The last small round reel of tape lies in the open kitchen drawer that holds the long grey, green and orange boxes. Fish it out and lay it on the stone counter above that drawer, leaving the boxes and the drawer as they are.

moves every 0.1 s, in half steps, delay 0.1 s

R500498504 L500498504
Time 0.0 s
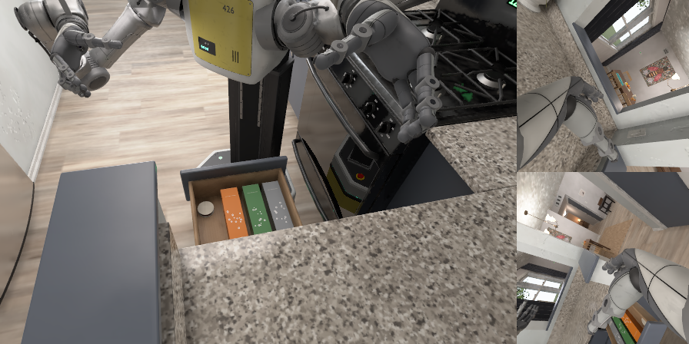C550 R418584393588498452455533417104t509490633i525612635m507613635r489613631e359647483 L531542317449511414417468545104t509510633i525388635m507387635r489387631e607534413

Li499500500m500502500
Li497500500m499521498r499511501
Li494500500m498547484r499545493
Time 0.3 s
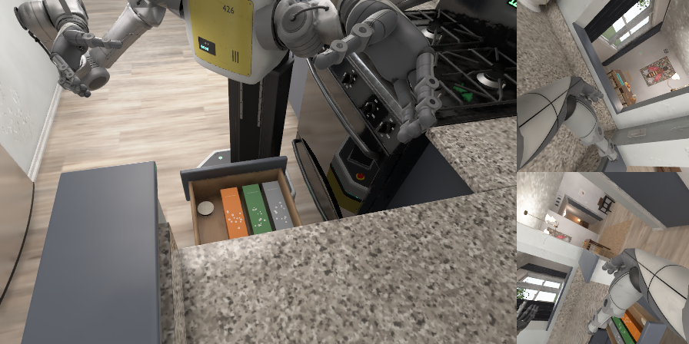C550 R418584394588498452455533417104t509490633i525612635m507613635r489613631e359647483 L531542317449511414417468545104t509510633i525387635m507388635r489387631e607534413

Li493500500m500558458r500563468
Lm501541454r501553444
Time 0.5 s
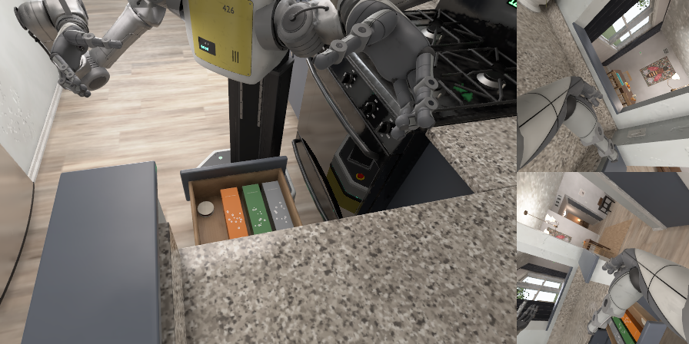C550 R418584394588498452455533417104t509490633i525612635m507613635r489613631e359647483 L531542317449511414417468545094t509510633i522388635m505412632r488405632e607534413

Lm502517468r502524450
Lm501504487
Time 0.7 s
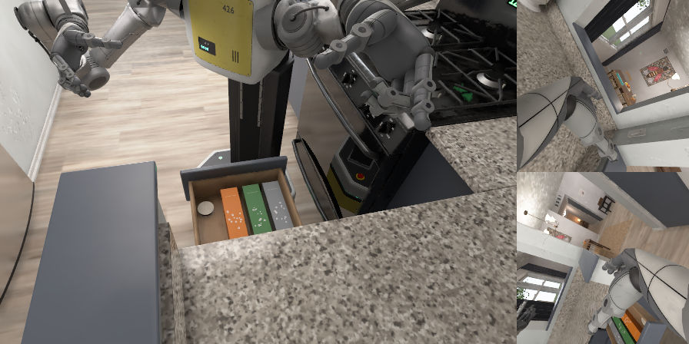C550 R418584394588498452455533417104t509490633i525612635m507613635r489613631e359647483 L531542317449511414417468545075t509510633i517388635m506450597r488452599e607534413

Lm500501493
Lm500500495
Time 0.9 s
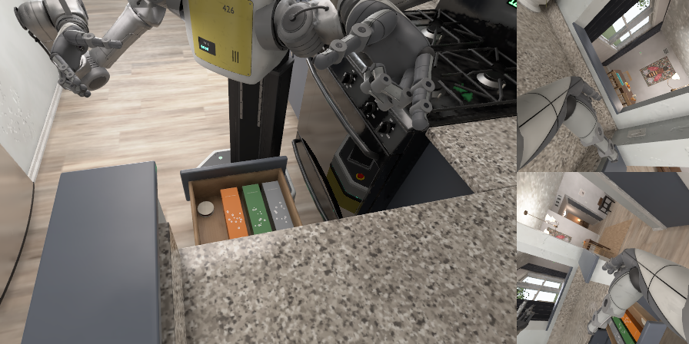C550 R418584394588498452455533417104t509490633i525612635m507613635r489613631e359647483 L531542317449511414417468545073t509510633i517389635m507453585r489457574e607534413

L498514498504500498500
L493538489512502495500
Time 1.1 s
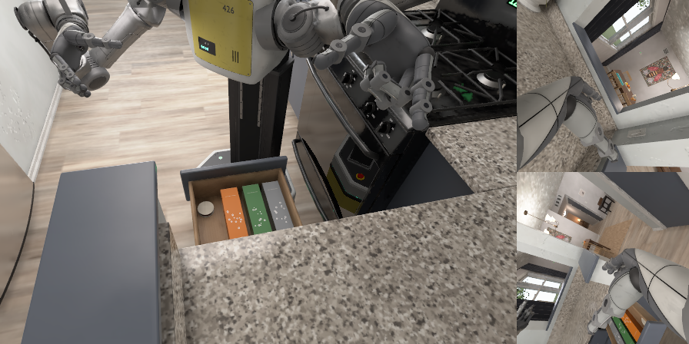C550 R418584394588498452455533417104t509490633i525612635m507613635r489613631e359647483 L531542317449511414417468545073t509510633i517389635m506453581r489457572e607534413

L483562486519506490500
L473580487523508486500
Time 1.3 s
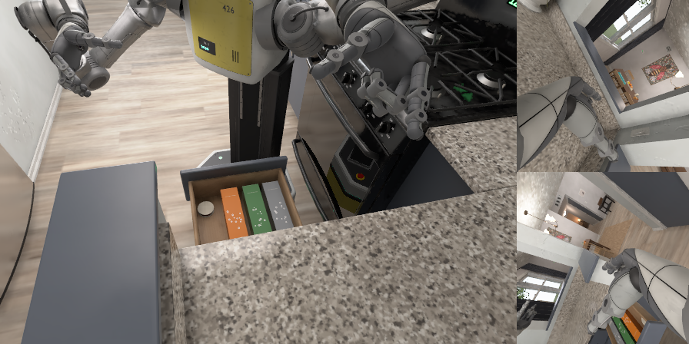C550 R418584394588498452455533417104t509490633i525612635m507613635r489613631e359647483 L530546316449516415416467544073t509510633i517389635m507453580r489457572e606535411

L463586493526510482500
L456586500526512482500
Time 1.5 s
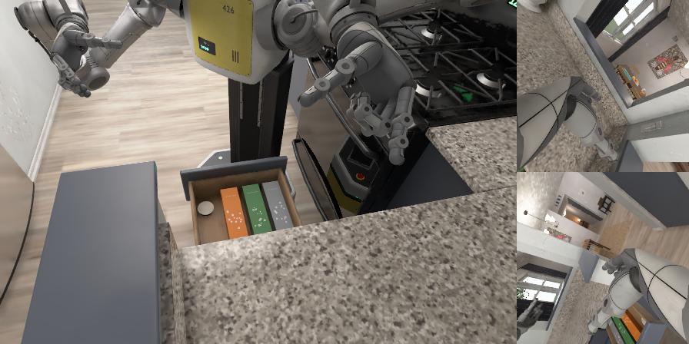C550 R418584394588498452455533417104t509490633i525612635m507613635r489613631e359647483 L527556314448526419416468544073t509510633i517389635m507453580r489457572e606538405

L451584508524514482500
L446580515522516480500
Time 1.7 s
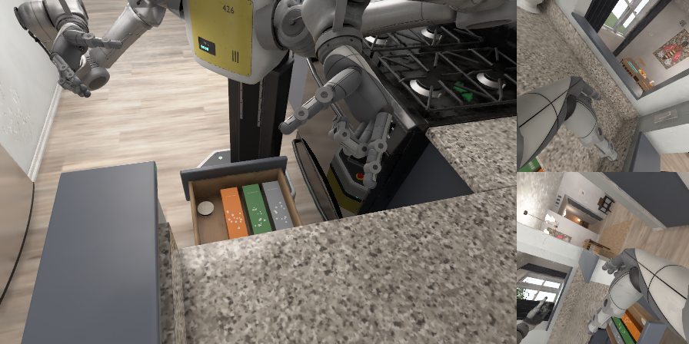C550 R418584394588499452455533417104t509490633i525612635m507613635r489613631e359647483 L522566314446537424416469544073t509510633i517389635m507453580r489457572e605547395

L444576521520518480500
L441574527518518480500
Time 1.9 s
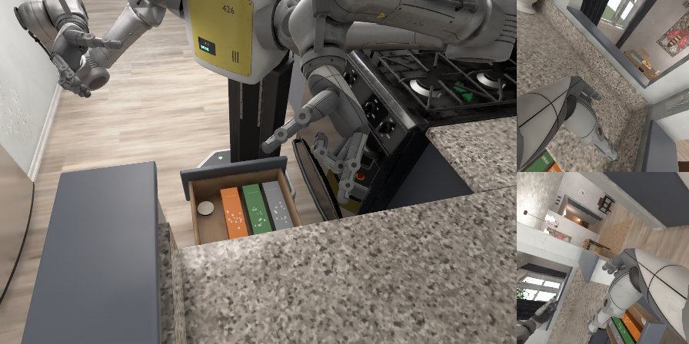C550 R418584393588499452455533417104t509490633i525612635m507613635r489613631e359647483 L517575315445547431416471547073t509510633i517389635m507453580r489457572e602559384

L441572533516518477500
L440572539514520477500
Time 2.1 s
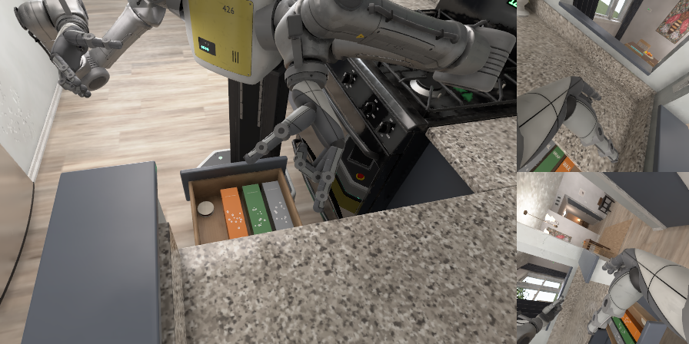C550 R418584393588499452455533417104t509490633i525612635m507613635r489613631e359647483 L510584318445556438418474550073t509510633i517389635m507453580r489457572e598567376

L442570541512522477500
L444570545512524477500e448528457
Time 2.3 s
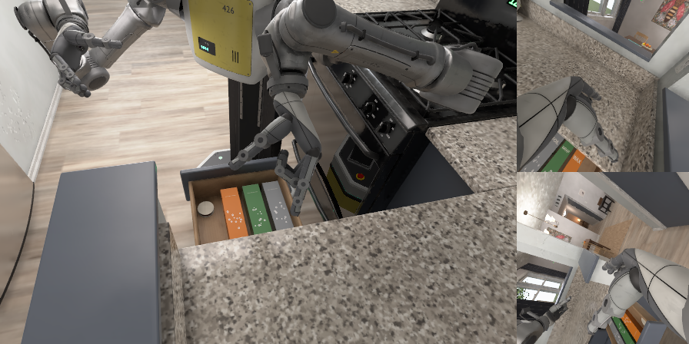C550 R418584394588499452455533417104t509490633i525612635m507613635r489613631e359647483 L504593322446564446419479555073t509510633i517389635m507453580r489457572e592573370

L445568547512524475500e449510461
L449566550510524475500e445506463
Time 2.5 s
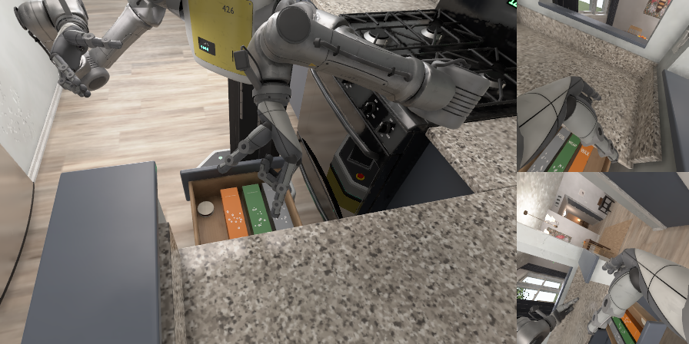C550 R418584393588499452455533417104t509490633i525612635m507613635r489613631e359647483 L497601327447571454423483561073t509510633i517389635m507453580r489457572e587576365

L453566552508524475500e447502465
L457566554506526474500e445498469
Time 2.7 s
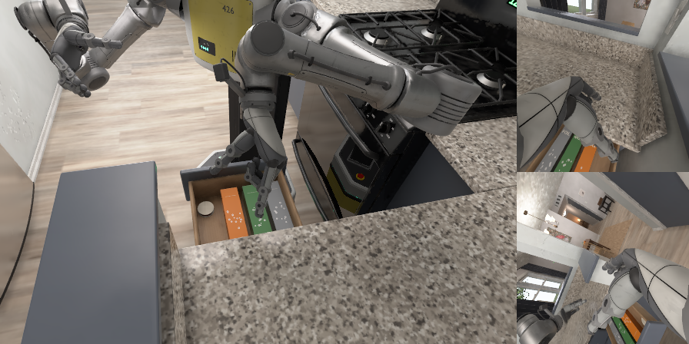C550 R418584394588498452455533417104t509490633i525612635m507613635r489613631e359647484 L492609332451578461427488567073t509510633i517389635m507453580r489457572e581577361

L459564553504526474500e445494469
L463560551504524476500e440494470
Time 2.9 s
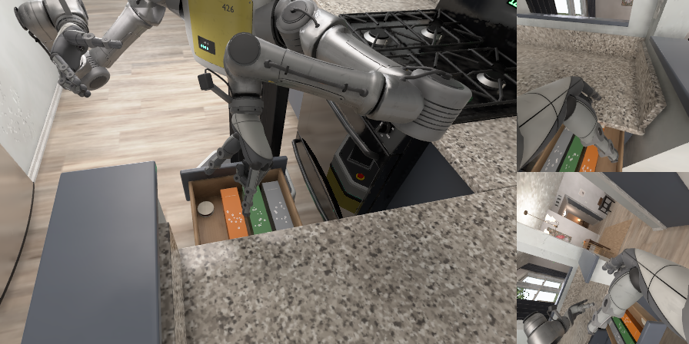C550 R418584394588498452455533417104t509490633i525612635m507613635r489613631e359647484 L487617338455583467433493574073t509510633i517389635m507453580r489457572e575576357

R500498502 L467558553504524476500e434496472
L471558554502526474500e430498474
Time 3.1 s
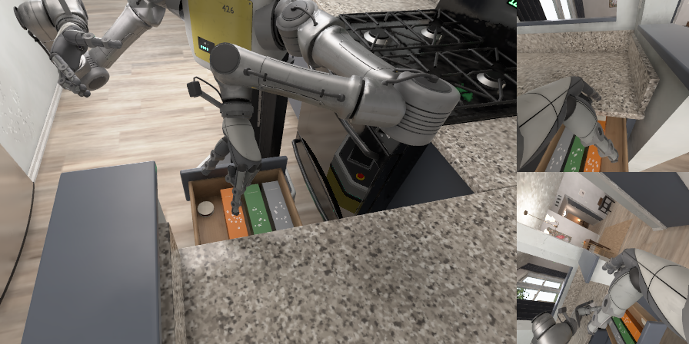C550 R418584394588498452455533417104t509490633i525612635m507613635r489613631e359646484 L483624343460588472440498580073t509510633i517389635m507453580r489457572e568575354

L475554550500526474500e426490477
L480554548498526476500e428484479
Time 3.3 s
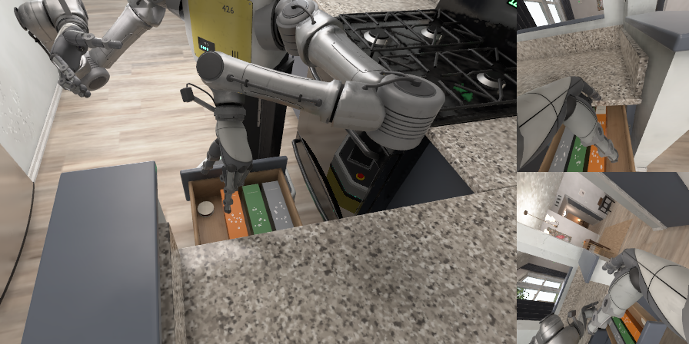C550 R418584394588498452455533417104t509490633i525612635m507613635r489613631e359647483 L480631349467591476448503585073t509510633i517389635m507453580r489457572e561575351

L482552547496526476500e423486481
L484550545496526476500e413486486
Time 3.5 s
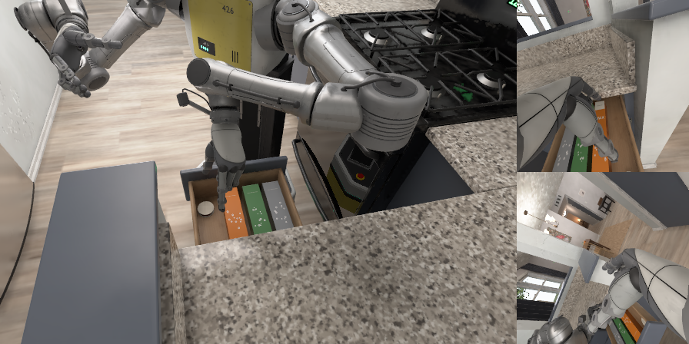C550 R418584393588498452455533417104t509490633i525612635m507613635r489613631e359647483 L478637354473594479457508590073t509510633i517389635m507453580r489457572e553574349

L488544539496522478500e417488490
L493532532496518482500e432488494
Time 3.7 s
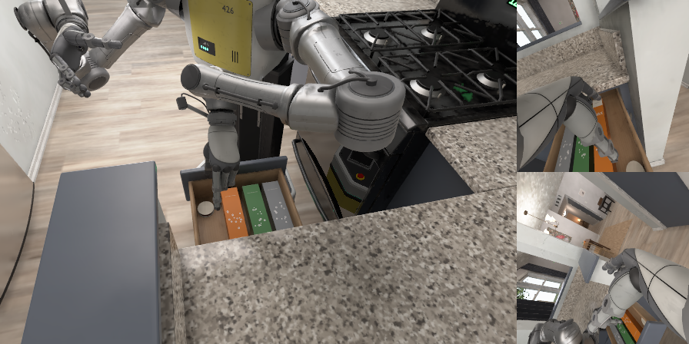C550 R418584394588498452455533417104t509490633i525612635m507613635r489613631e359647483 L476643359480596479467513593073t509510633i517389635m507453580r489457572e543572347

L498520522499512488500e454490500
hold
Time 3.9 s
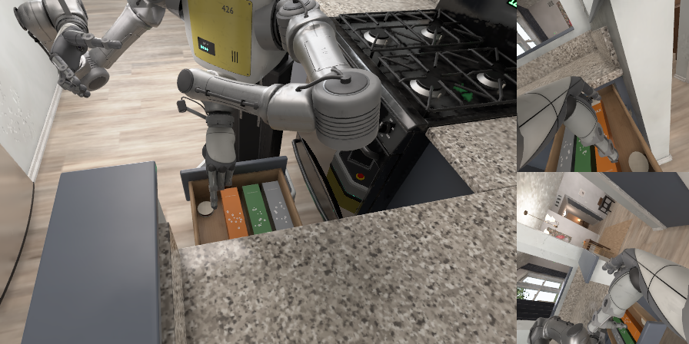C550 R417584394588498452455533417104t509490633i525612635m507613635r489613631e359647483 L476647362485597479475517595073t509510633i517389635m507453580r489457572e535571346

hold
L502498500500500500500
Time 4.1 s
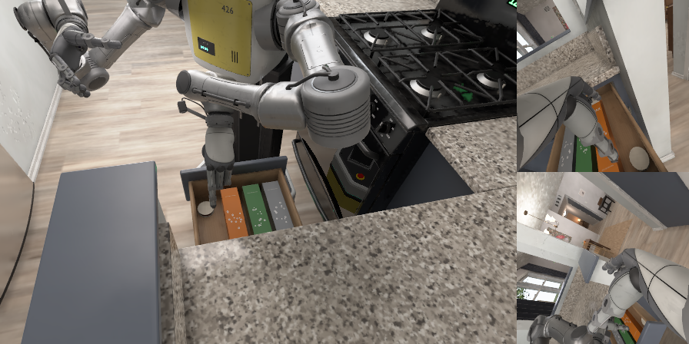C550 R417584394588498452455533417104t509490633i525612635m507613635r489613631e359647483 L475648363487597479477518596073t509510633i517389635m507453580r489457572e533570346

hold
L498504502
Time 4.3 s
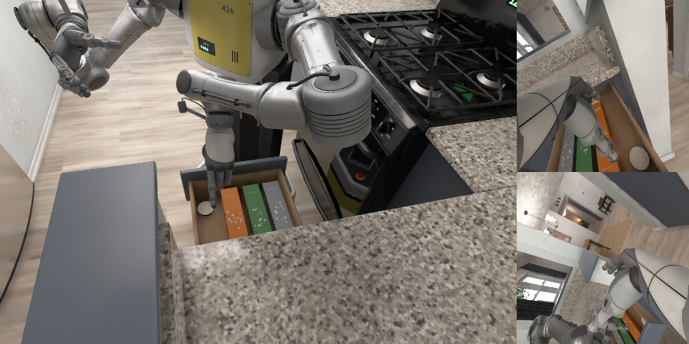C550 R418584394588498452455533417104t509490633i525612635m507613635r489613631e359647483 L476648363487597479477518596073t509510633i517389635m507453580r489457572e533570346

L490528503506500499500e478498500
L484556505512500497500e460492500
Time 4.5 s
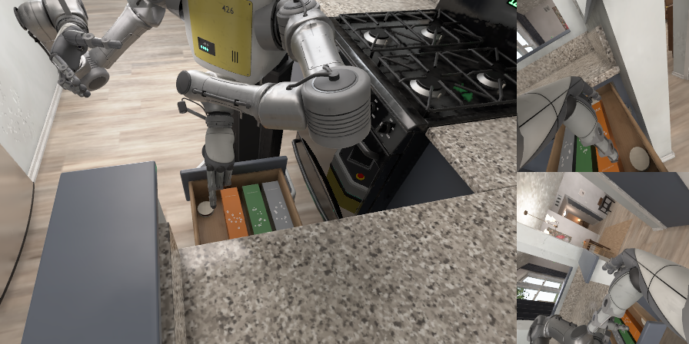C550 R418584394588498452455533417104t509490633i525612635m507613635r489613631e359647483 L475648363487597479477518596073t509510633i517389635m507453580r489457572e533570346

L478576504521498494500e464510499
L476586504523498494500e474538498
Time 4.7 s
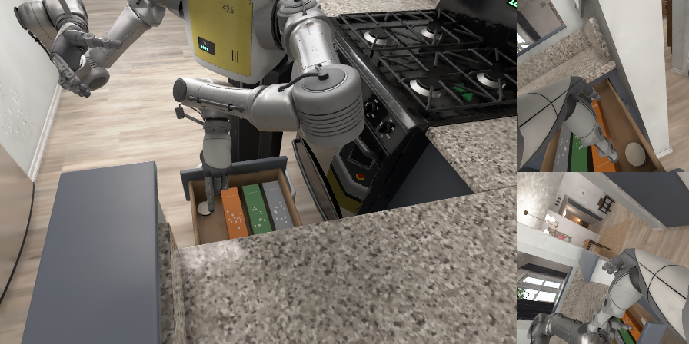C550 R418584394588498452455533417104t509490633i525612635m507613635r489613631e359647484 L473655364488598483477514596073t509510633i517389635m507453580r489457572e528570346

L482590504518500496500
L489590507510500497500
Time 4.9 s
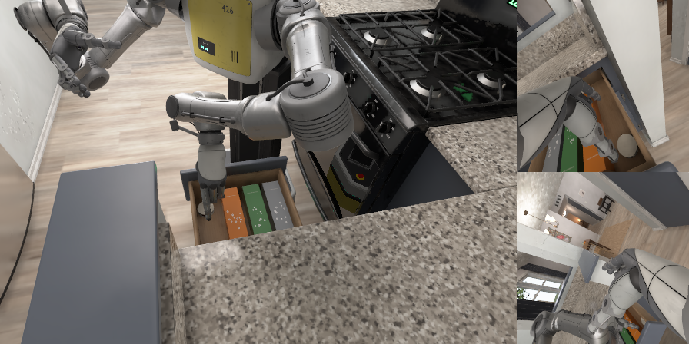C550 R417584394588498452455533417104t509490633i525612635m507613635r489613631e359647483 L471664364491599492477506597073t509510633i517389635m507453580r489457572e525574346

L493574505504500500500
L497556506
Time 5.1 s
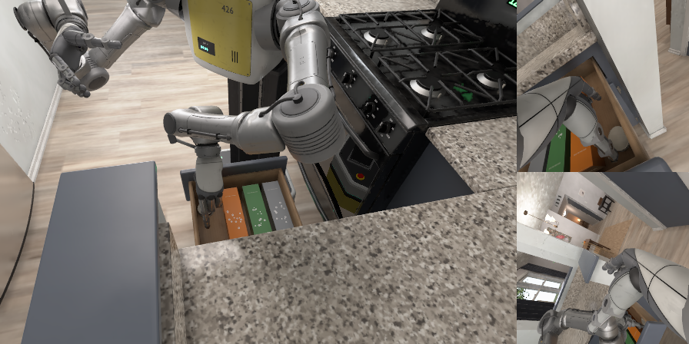C550 R418584394588498452455533417104t509490633i525612635m507613635r489613631e359647483 L469674365493600496477502597073t509510633i517389635m507453580r489457572e523581346

L502538504
L500524502
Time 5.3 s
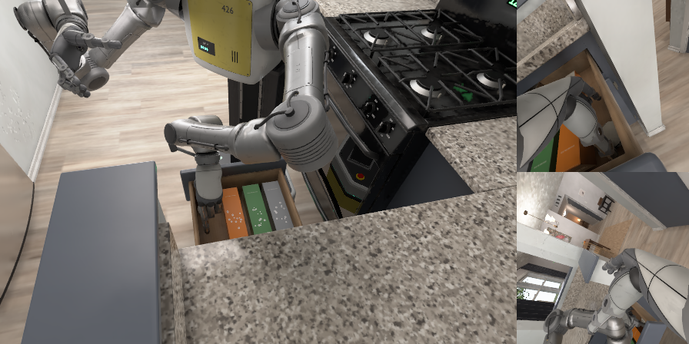C550 R417584394588498452455533417104t509490633i525612635m507613635r489613631e359647483 L469681365492600497477501597073t509510633i517389635m507453580r489457572e521586346

L500512502
hold
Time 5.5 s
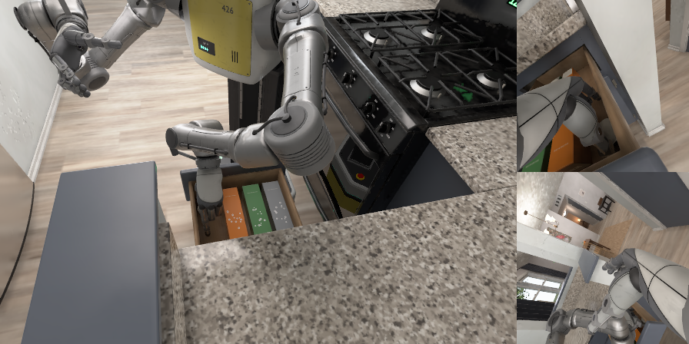C550 R418584394588498452455533417104t509490633i525612635m507613635r489613631e359647483 L469684365492600497477501597073t509510633i517389635m507453580r489457572e521588346

hold
Lt500496501i499502501
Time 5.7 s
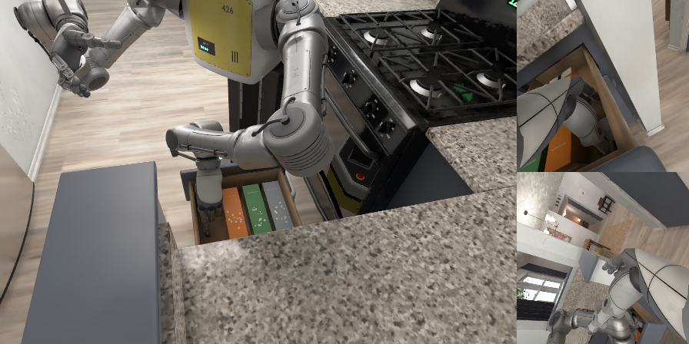C550 R417584394588498452455533417104t509490633i525612635m507613635r489613631e359647483 L469685365492600497477501597073t509510633i517389635m507453580r489457572e521589346

Lt501493501i499506501
L502498500t502490501i500509501
Lt502490500i500510500
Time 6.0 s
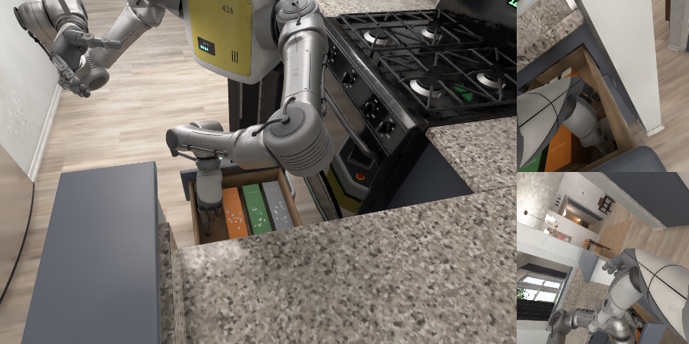C550 R417584394588498452455533417104t509490633i525612635m507613635r489613631e359647483 L469685365492600497477501597065t510505634i516394636m507453580r489457572e521589346

Lt501491500i500510500
Lt502491500i500509500
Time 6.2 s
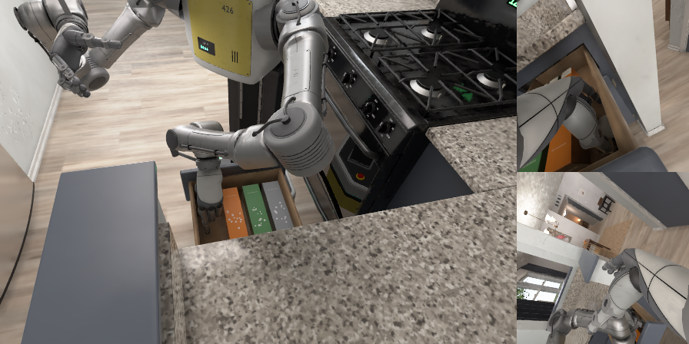C550 R418584394588498452455533417104t509490633i525612635m507613635r489613631e359647483 L469685365492600497477501597055t511498634i516401636m507453580r489457572e521588346

Lt502490500i500510500
Lt501495500i500502500
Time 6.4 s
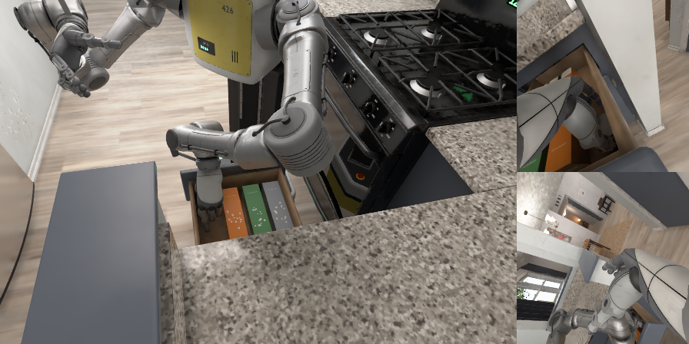C550 R418584394588498452455533417104t509490633i525612635m507613635r489613631e359647483 L469685365492600497477501597046t511493634i516407636m507453580r489457572e521588346

Lt500489499i500510499m500500498r500499498
Lt500501500i500500499m500499500r500499499
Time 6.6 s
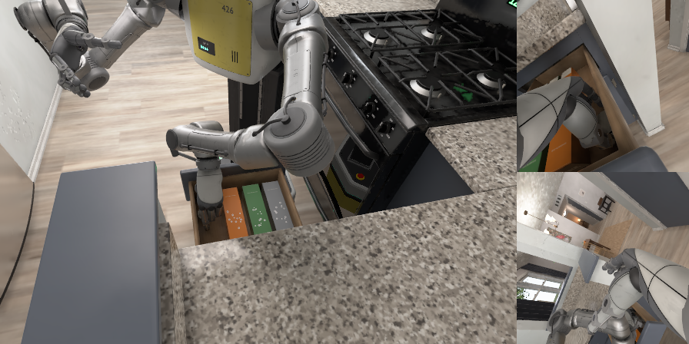C550 R418584394588498452455533417104t509490633i525612635m507613635r489613631e359647483 L469684365492600497477501597041t512489634i516410636m507453580r489457572e521588346

Lt500499500i500502500m500500501
Lt500495500i501506500m500500501
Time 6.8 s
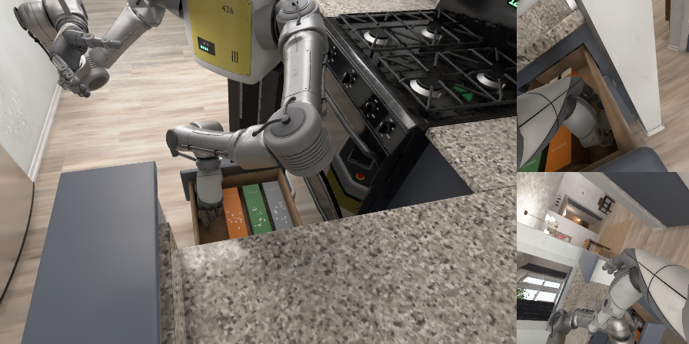C550 R418584394588498452455533417104t509490633i525612635m507613635r489613631e359647483 L469684365492600497477501597037t513486634i516413635m507453580r489456571e521588346

Lt501480497i502522497m500500497r500500498
Lt500501500i500499500m500500499r500501500
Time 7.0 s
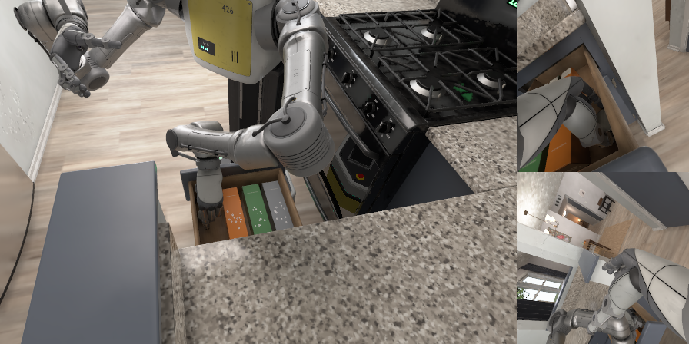C550 R418584394588498452455533417104t509490633i525612635m507613635r489613631e359647483 L469684365492600497477501597032t513483634i517417635m507453580r489456571e521588346

Lt499505500m500500501
Lt499507500i499490500
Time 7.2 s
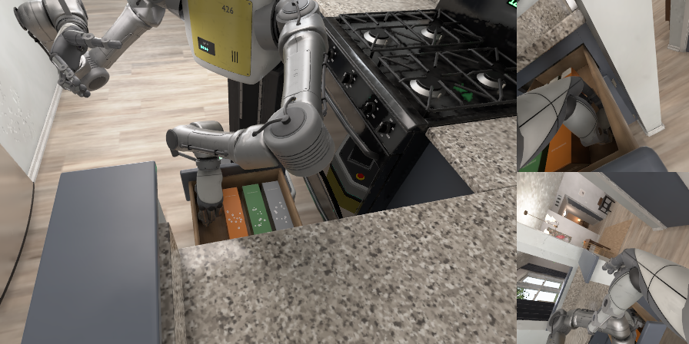C550 R418584394588498452455533417104t509490633i525612635m507613635r489613631e359647483 L469685365492600497477501597029t513481634i517419635m507453579r489457570e521588346

Lt499503500i499496500m500500501r500500501
Lt500501500i500499500
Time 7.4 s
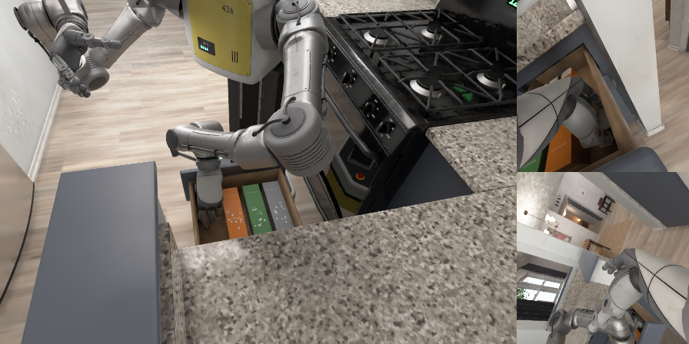C550 R418584394588498452455533417104t509490633i525612635m507613635r489613631e359647483 L469685365492600497477501597037t513485634i516413635m507453580r489457571e521588346

Lt500499500i500501500
L502498502
L502496502
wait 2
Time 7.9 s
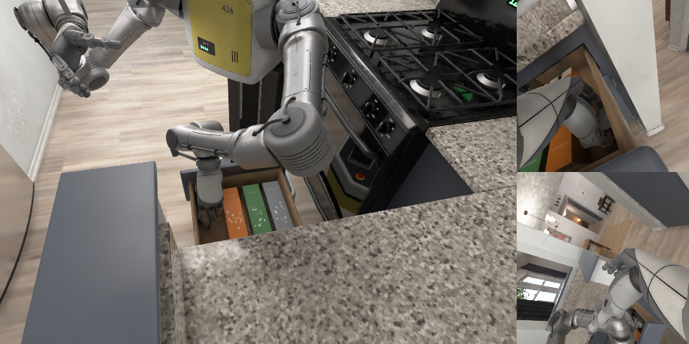C550 R418584394588498452455533417104t509490633i525612635m507613635r489613631e359647483 L469684365492600497477501597036t513485634i516413635m507453580r489457571e521588346

Lt500502500
L500502502t500498500i500503500
L500504502502502500500t500499500i500502500
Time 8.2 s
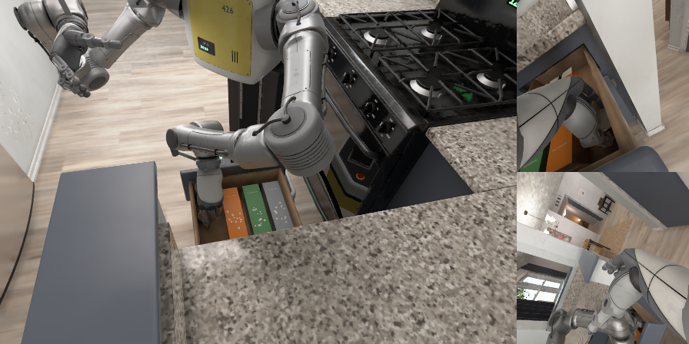C550 R418584394588498452455533417104t509490633i525612635m507613635r489613631e359647483 L469684365492600497477501597036t513485634i516413635m507453580r489457571e521588346

Lt500493500i501507500m500500498r500499498
Lt500499500i500502500m500500499r500499500
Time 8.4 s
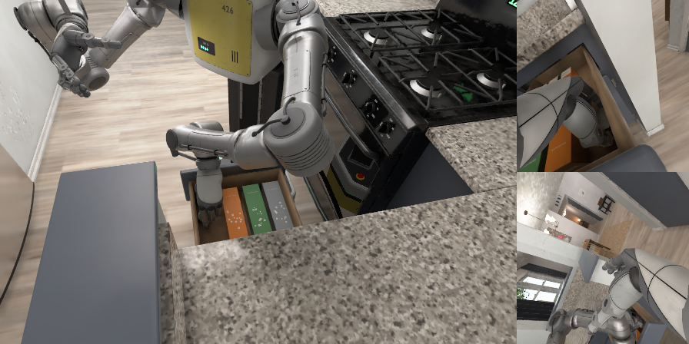C550 R417584394588498452455533417104t509490633i525612635m507613635r489613631e359647483 L468685366492600497477501597034t513485634i516415635m507453580r489457571e521589346

Lt501497500i500505500m500500501
Lt501495500i500504500m500500501r500500501
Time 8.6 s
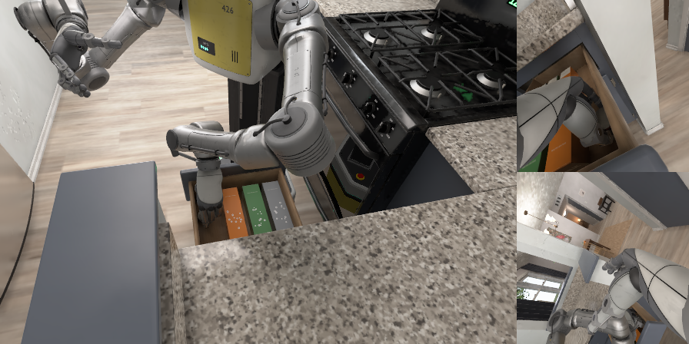C550 R418584394588498452455533417104t509490633i525612635m507613635r489613631e359647483 L469685366492600498478500597030t513482634i517418635m507453579r489456570e521588346

Lt502491500
Li500505500
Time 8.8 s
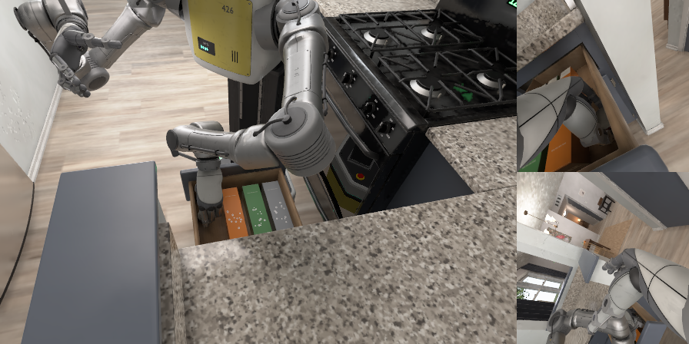C550 R417584394588498452455533417104t509490633i525612635m507613635r489613631e359647483 L469685366492600498478500597029t513481634i516419635m507453580r489456571e521588346

Lt500499500
Lt500493499i501511498m500500497r500500498
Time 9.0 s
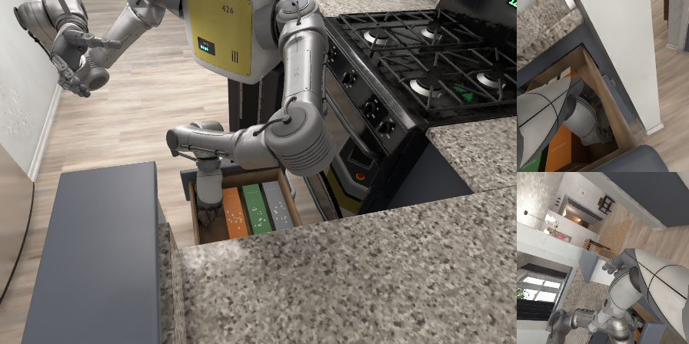C550 R418584394588498452455533417104t509490633i525612635m507613635r489613631e359647483 L469685366492600498478500597026t514478634i516420636m507453580r489456571e521588346

Lt501487497i502517496r500500497
Lt501484497i502517496m500500496r500500497
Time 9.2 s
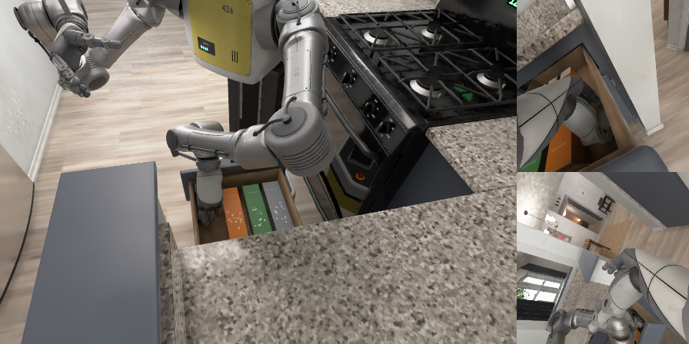C550 R417584394588498452455533417104t509490633i525612635m507613635r489613631e359647483 L469685365492600498478500597025t514479634i517421635m507453578r489456570e521588346

L504488500t501482496i502518496m500500497r500500497
L506472497t501482496m500500497r500500497
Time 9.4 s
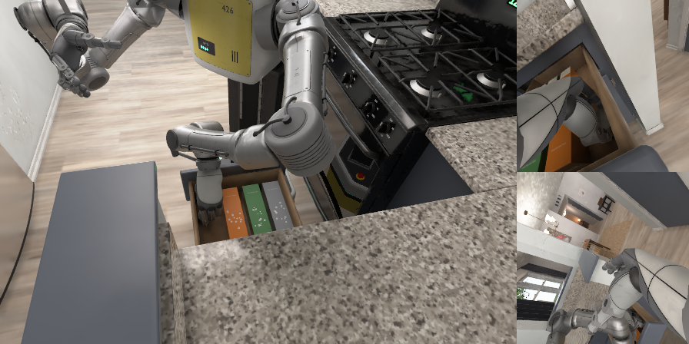C550 R417584394588498452455533417104t509490633i525612635m507613635r489613631e359647483 L469685366492600498478500597025t514479634i517422635m507453576r489456568e521588346

L509448495t501482496m500500497r500500497
L513428493498500500500t501483496m500500497r500499497
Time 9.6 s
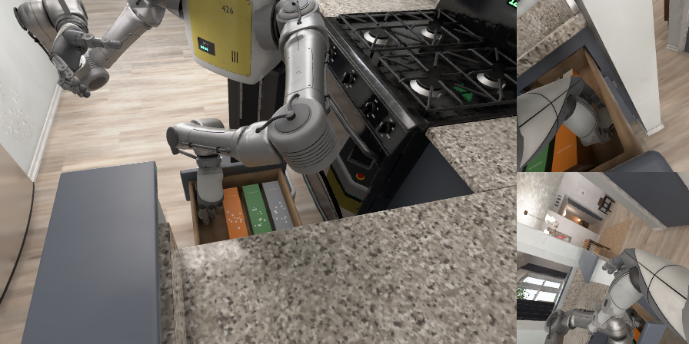C550 R417584394588498452455533417104t509490633i525612635m507613635r489613631e359647483 L469681365492600498478500597025t514478634i517422635m507453574r489456566e522586346

L513412493490500497500t501483497m500500497r500499497
L511402495482500496500t501483497m500500497r500499497
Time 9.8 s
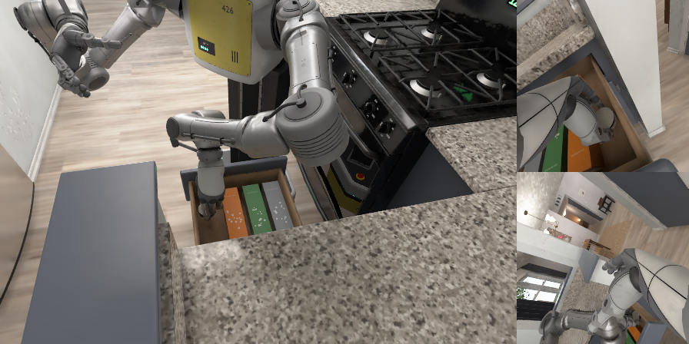C550 R418584394588498452455533417104t509490633i525612635m507613635r489613631e359647483 L471672364492600496478502597025t514478634i517422635m507453572r489455564e525580345

L506398499476500494500t501483497m500500497r500499497e475430508
L502402502474500494500t501482496m500499497e448412517
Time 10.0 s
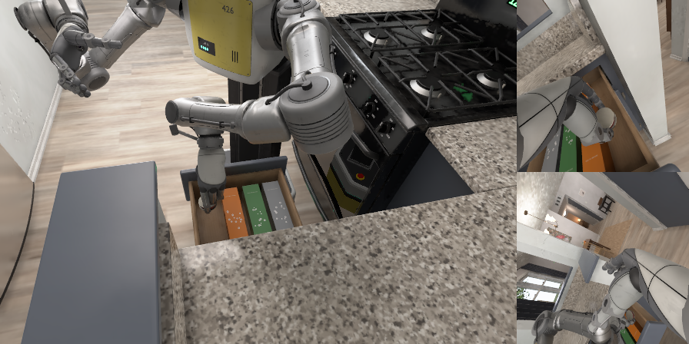C550 R418584394588498452455533417104t509490633i525612635m507613635r489613631e359647484 L472661363493599489478509597025t514479634i517422635m507453570r489455562e525573346

L500412502476500494500t501482496r500499498e442400525
L500426502482500494500t501482496m500499499e451406528
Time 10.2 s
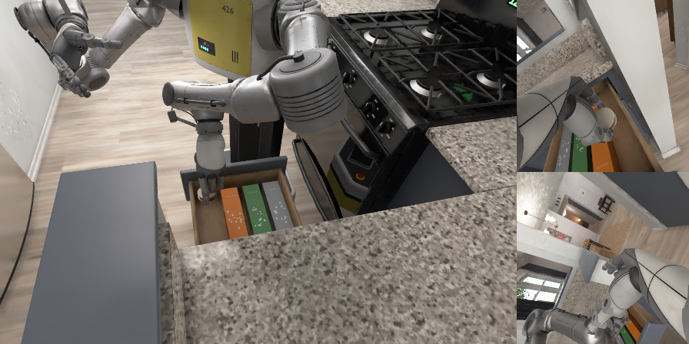C550 R418584394588498452455533417104t509490633i525612635m507613635r489613631e359647483 L472651363495598480478519596025t514479634i517422635m507452568r489454561e521564347

L502456502t501482496e474442520
Lt501482496e491480507
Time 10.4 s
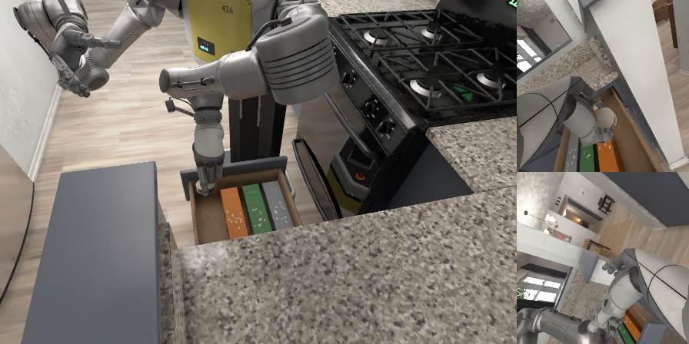C550 R417584394588498452455533417104t509490633i525612635m507613635r489613631e359647483 L472644363497597474479524595025t514478634i517422635m507452568r489454560e516553350

Lt501482496
L502500498t501482496
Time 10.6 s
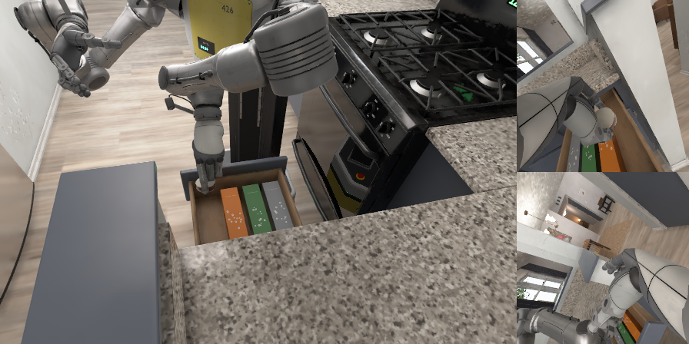C550 R418584394588498452455533417104t509490633i525612635m507613635r489613631e359647483 L472643363497597474479524595025t514478634i517422635m507452568r489454560e515551351

L504494498t501482496
L511470491t501482496e517454514
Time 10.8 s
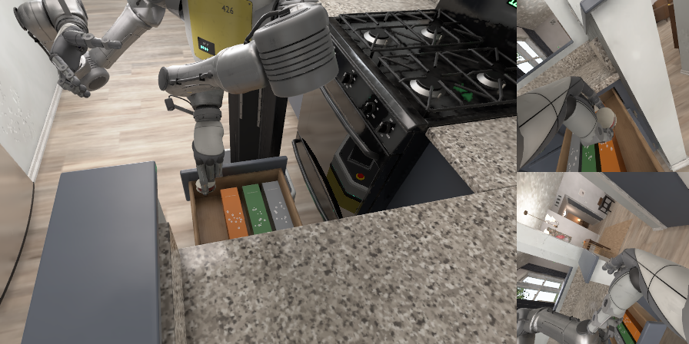C550 R417584393588498452455533417104t509490633i525612635m507613635r489613631e359647483 L472643362497597474479524595025t514478634i517422635m507452568r489454560e515551351

L520444478t501482496e548424522
L534430457502498500500t501482496e598432521
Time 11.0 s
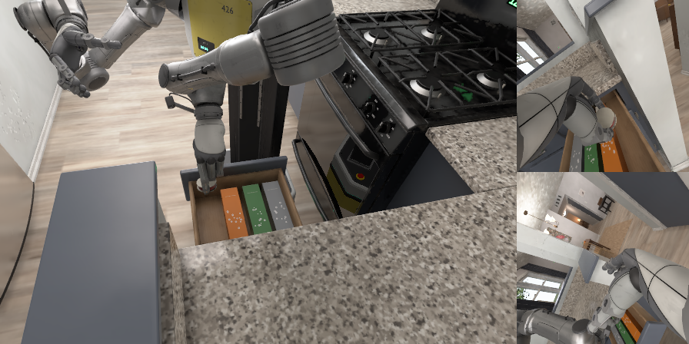C550 R417584393588498452455533417104t509490633i525612635m507613635r489613631e359647483 L473639361497597474479525595025t514478634i517422635m507452568r489454560e516547352

L544436436504498500500t501482496e633450520
L550458416508500503500t501482496e645478521
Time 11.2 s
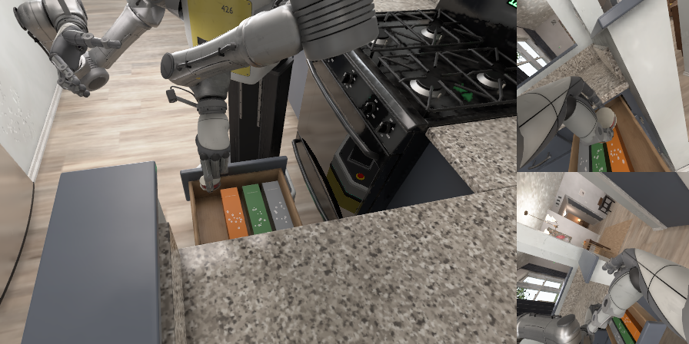C550 R417584394588498452455533417104t509490633i525612635m507613635r489613631e359647483 L477632355497597475478523595025t514478634i517422635m507452568r489454560e526539355

L551478404510500503500t501482496e643508519
L551490400510500503500t501482496
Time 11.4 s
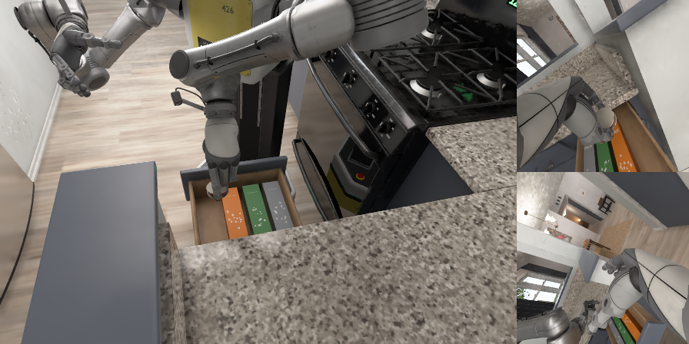C550 R418584394588498452455533417104t509490633i525612635m507613635r489613631e359647484 L483628346496598479478520596025t514478634i517422635m507452568r489454560e542536358

L549496400512500503500t501482496
L549498400514498503500t501482496
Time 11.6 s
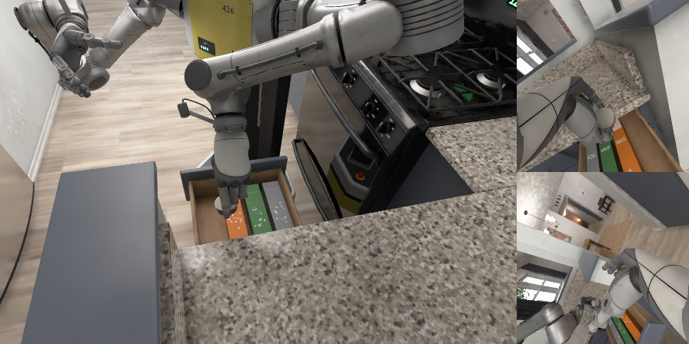C550 R418584393588498452455533417104t509490633i525612635m507613635r489613631e359647484 L488628335495598483478515596025t514478634i517422635m507452568r489454560e556538360

L549500400514498505500t501482496
L549506400512500505500t501482496
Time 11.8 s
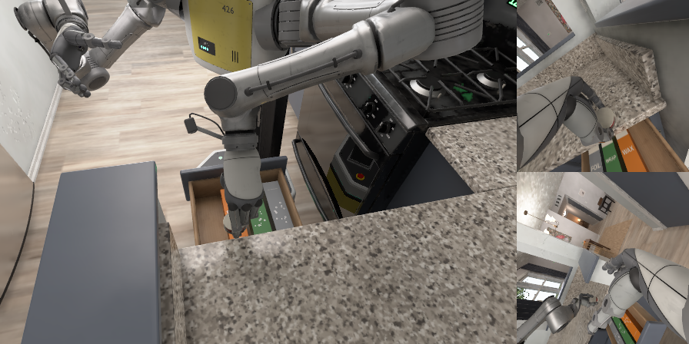C550 R418584394588498452455533417104t509490633i525612635m507613635r489613631e359647484 L493628324494599489477509597025t514478634i517422635m507452568r489454560e566540363

L547514406510500503500t501482496e526518504
L534530431506500503500t501482496
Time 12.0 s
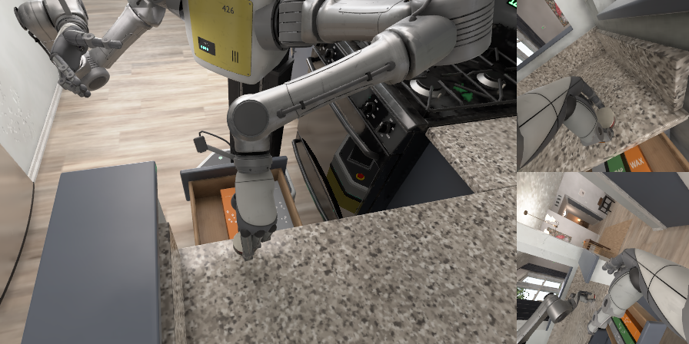C550 R418584394588498452455533417104t509490633i525612635m507613635r489613631e359647483 L499629313493600494477504597025t514478634i517422635m507452568r489454560e572543365

L518544459504500502500t501482496
L508544483t501482496
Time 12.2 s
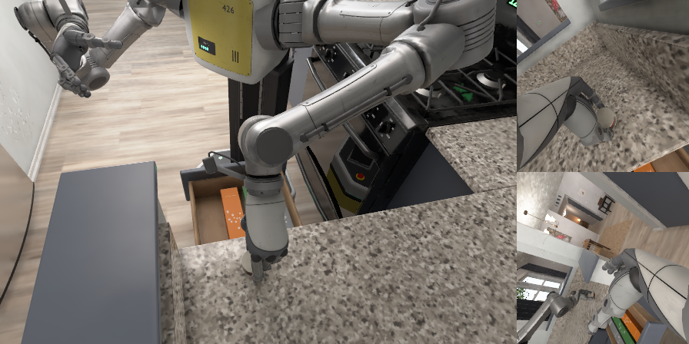C550 R418584393588499452455533417104t509490633i525612635m507613635r489613631e359647484 L502633306492600497477501597025t514478634i517422635m507452568r489454560e573544365

L502536496t501482496
L500524502t501482496
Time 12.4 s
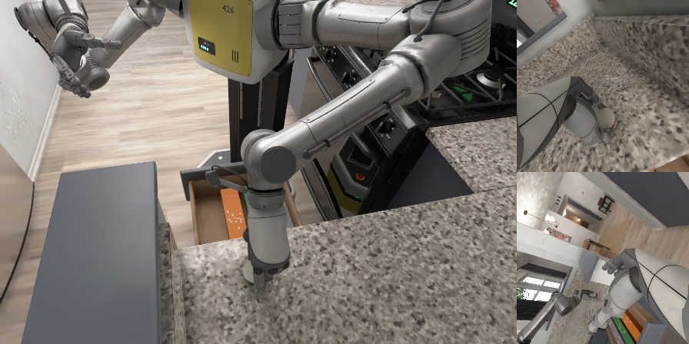C550 R418584393588499452455533417104t509490633i525612635m507613635r489613631e359647484 L503637305492600497477501597018t515474633i517428634m507452568r489454560e573547363

L502522504t501487497i501512497
Lt501487498
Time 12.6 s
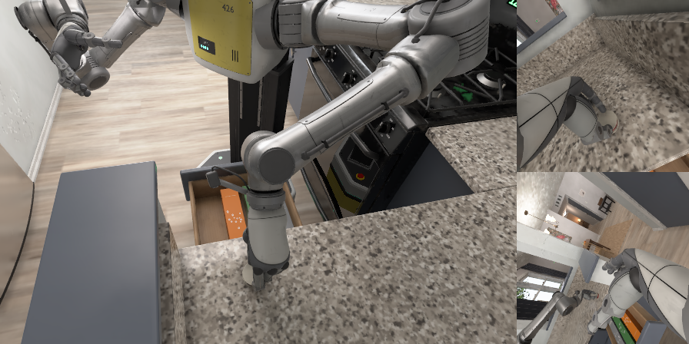C550 R418584394588498452455533417104t509490633i525612635m507613635r489613631e360647484 L502638305491600496477501597016t515472633i518428634m507452568r489454560e572547363

Lt500488498
Lt500488498
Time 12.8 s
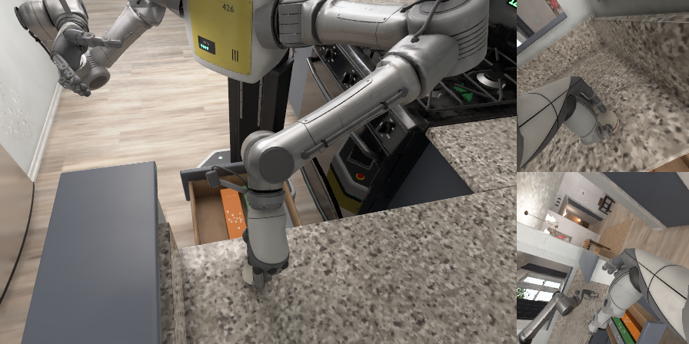C550 R418584394588498452455533417104t509490633i525612635m507613635r489613631e360647484 L502637305491600496477502597016t515472633i517428634m507452568r489454560e572547363

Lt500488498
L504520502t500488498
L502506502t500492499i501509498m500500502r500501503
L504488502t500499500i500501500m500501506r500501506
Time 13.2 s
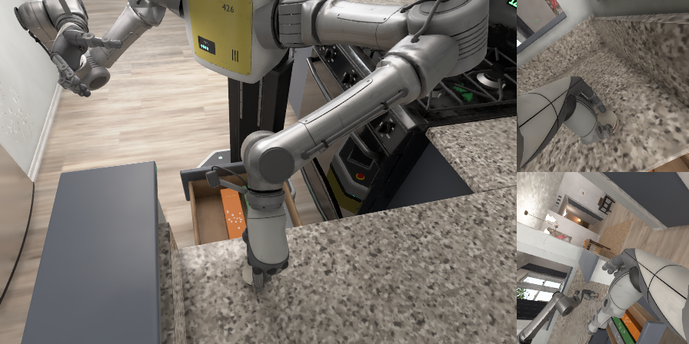C550 R418584394588498452455533417104t509490633i525612635m507613635r489613631e360647484 L502637305491600497477501597016t515472633i517428634m507452568r489454560e572547363

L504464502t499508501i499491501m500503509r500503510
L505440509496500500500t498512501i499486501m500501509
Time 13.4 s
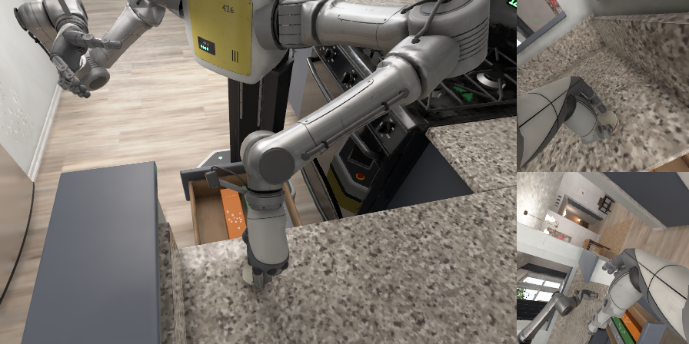C550 R417585393588498452455533417104t509490633i525612635m507613635r489613631e360647484 L503637305492600497477501597016t515472633i517428635m507452570r489455563e573547363

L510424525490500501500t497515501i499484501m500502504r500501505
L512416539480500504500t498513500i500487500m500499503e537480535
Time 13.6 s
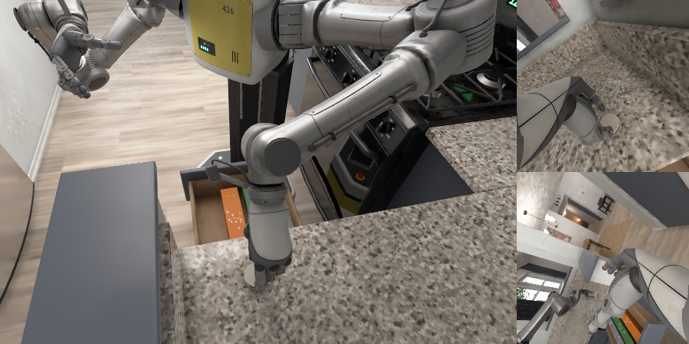C550 R418584393588498452455533417104t509490633i525612635m507613635r489613631e359647483 L503631305492600496477502597025t514478634i517420635m507454577r489457569e575546365

L515420554473500506500t498511500i500489500m500499502e544482542
L516430562471500505500t498510500i500490500
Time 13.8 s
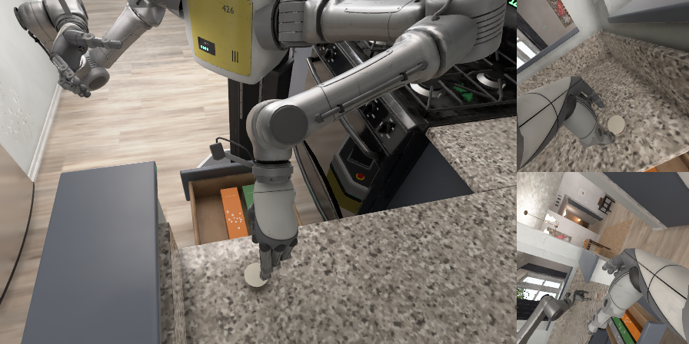C550 R418584394588498452455533417104t509490633i525612635m507613635r489613631e359647484 L505622309490599489477509597038t512487634i516411636m507454578r489457571e580543370

L515440558476500504500t498511500i500490500
L514452549482500502500t498511499i500490499
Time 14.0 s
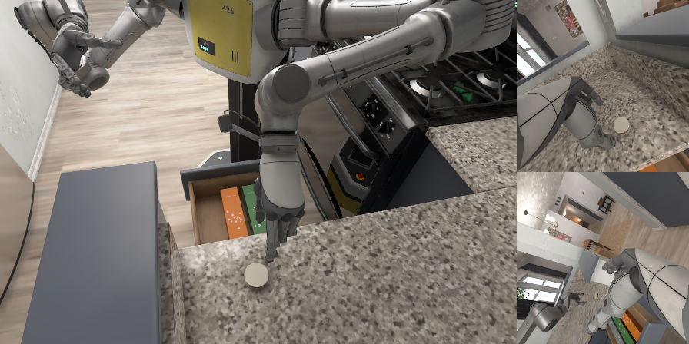C550 R418584394588498452455533417104t509490633i525612635m507613635r489613631e359647483 L506614315488597478477519595049t511493634i516404636m507453580r489457571e586543375

L507472531490500501500t498510499i500490499
Lt498510499i500490499
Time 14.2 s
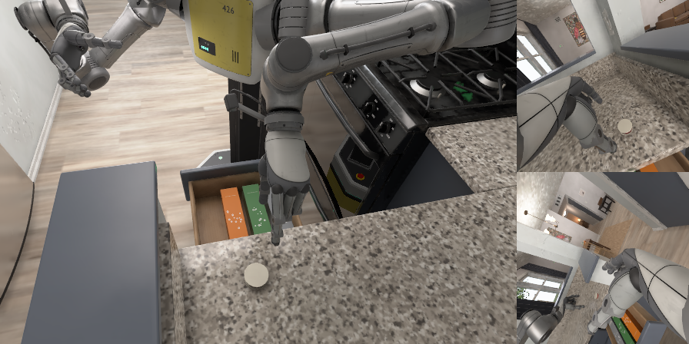C550 R418584394588498452455533417104t509490633i525612635m507613635r489613631e359647483 L508609320486595471476525594059t510501634i516398636m507453580r489457571e590543378

hold
hold
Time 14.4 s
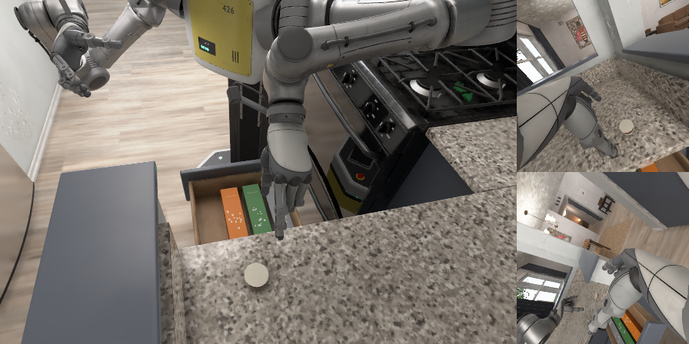C550 R418584394588498452455533417104t509490633i525612635m507613635r489613631e359647483 L508607321486594469476527593070t509508634i516390635m507453580r489457571e591543379

hold
hold
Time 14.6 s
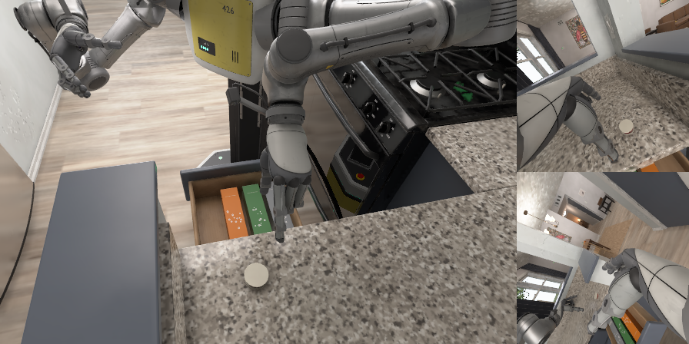C550 R418584393588498452455533417104t509490633i525612635m507613635r489613631e359647483 L508608321487594470476527593074t509510633i516388634m507453580r489457571e591543379

L500496504
hold
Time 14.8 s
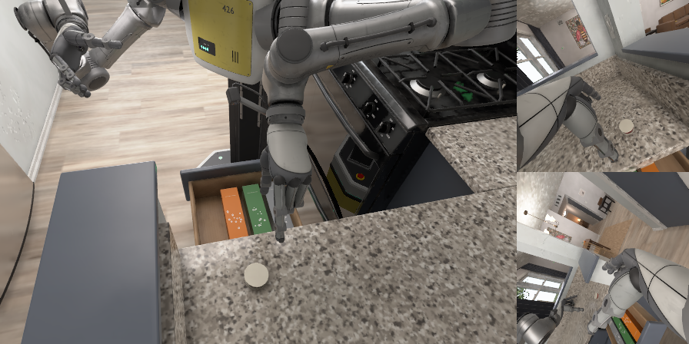C550 R418584393588498452455533417104t509490633i525612635m507613635r489613631e359647483 L508608321487594470476527593074t509510633i516388634m507453580r489457571e591543379

hold
L500498504
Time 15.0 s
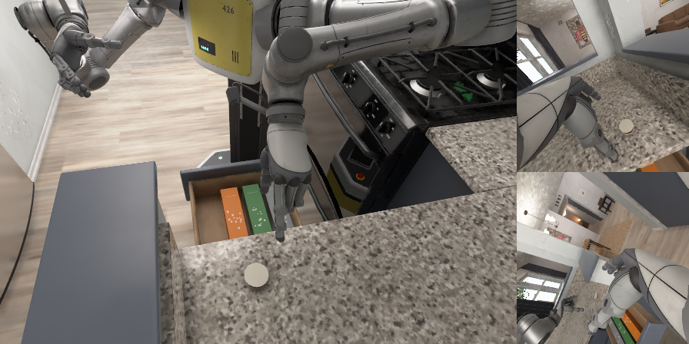C550 R418584393588498452455533417104t509490633i525612635m507613635r489613631e359647483 L508607321487594470476527593074t509510633i516388634m507453580r489457571e591543379

hold
hold
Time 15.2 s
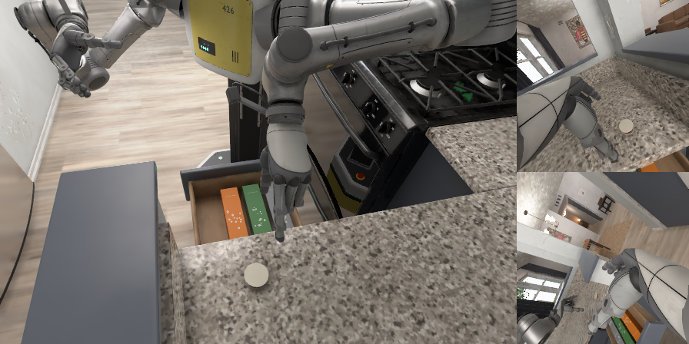C550 R418584393588498452455533417104t509490633i525612635m507613635r489613631e359647483 L508608321487594470476526593074t509510633i516388634m507453580r489457571e591543379

hold
hold
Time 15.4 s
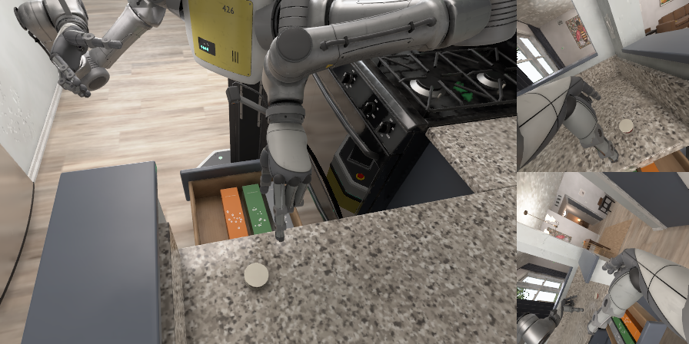C550 R418584393588498452455533417104t509490633i525612635m507613635r489613631e359647483 L508608321487594470476527593074t509510633i516388634m507453580r489457571e591543379

hold
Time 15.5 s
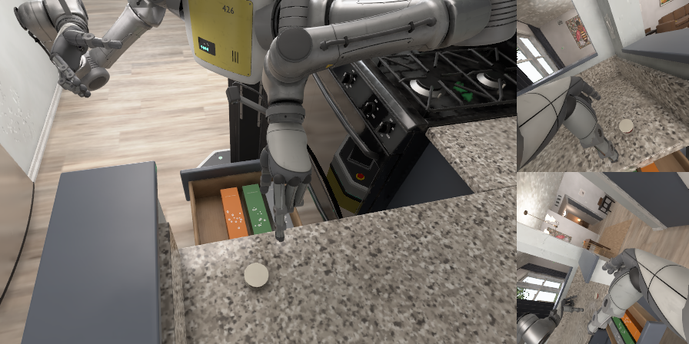C550 R418584393588498452455533417104t509490633i525612635m507613635r489613631e359647483 L508608321487594470476527593074t509510633i516388634m507453580r489457571e591543379

hold
hold
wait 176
done
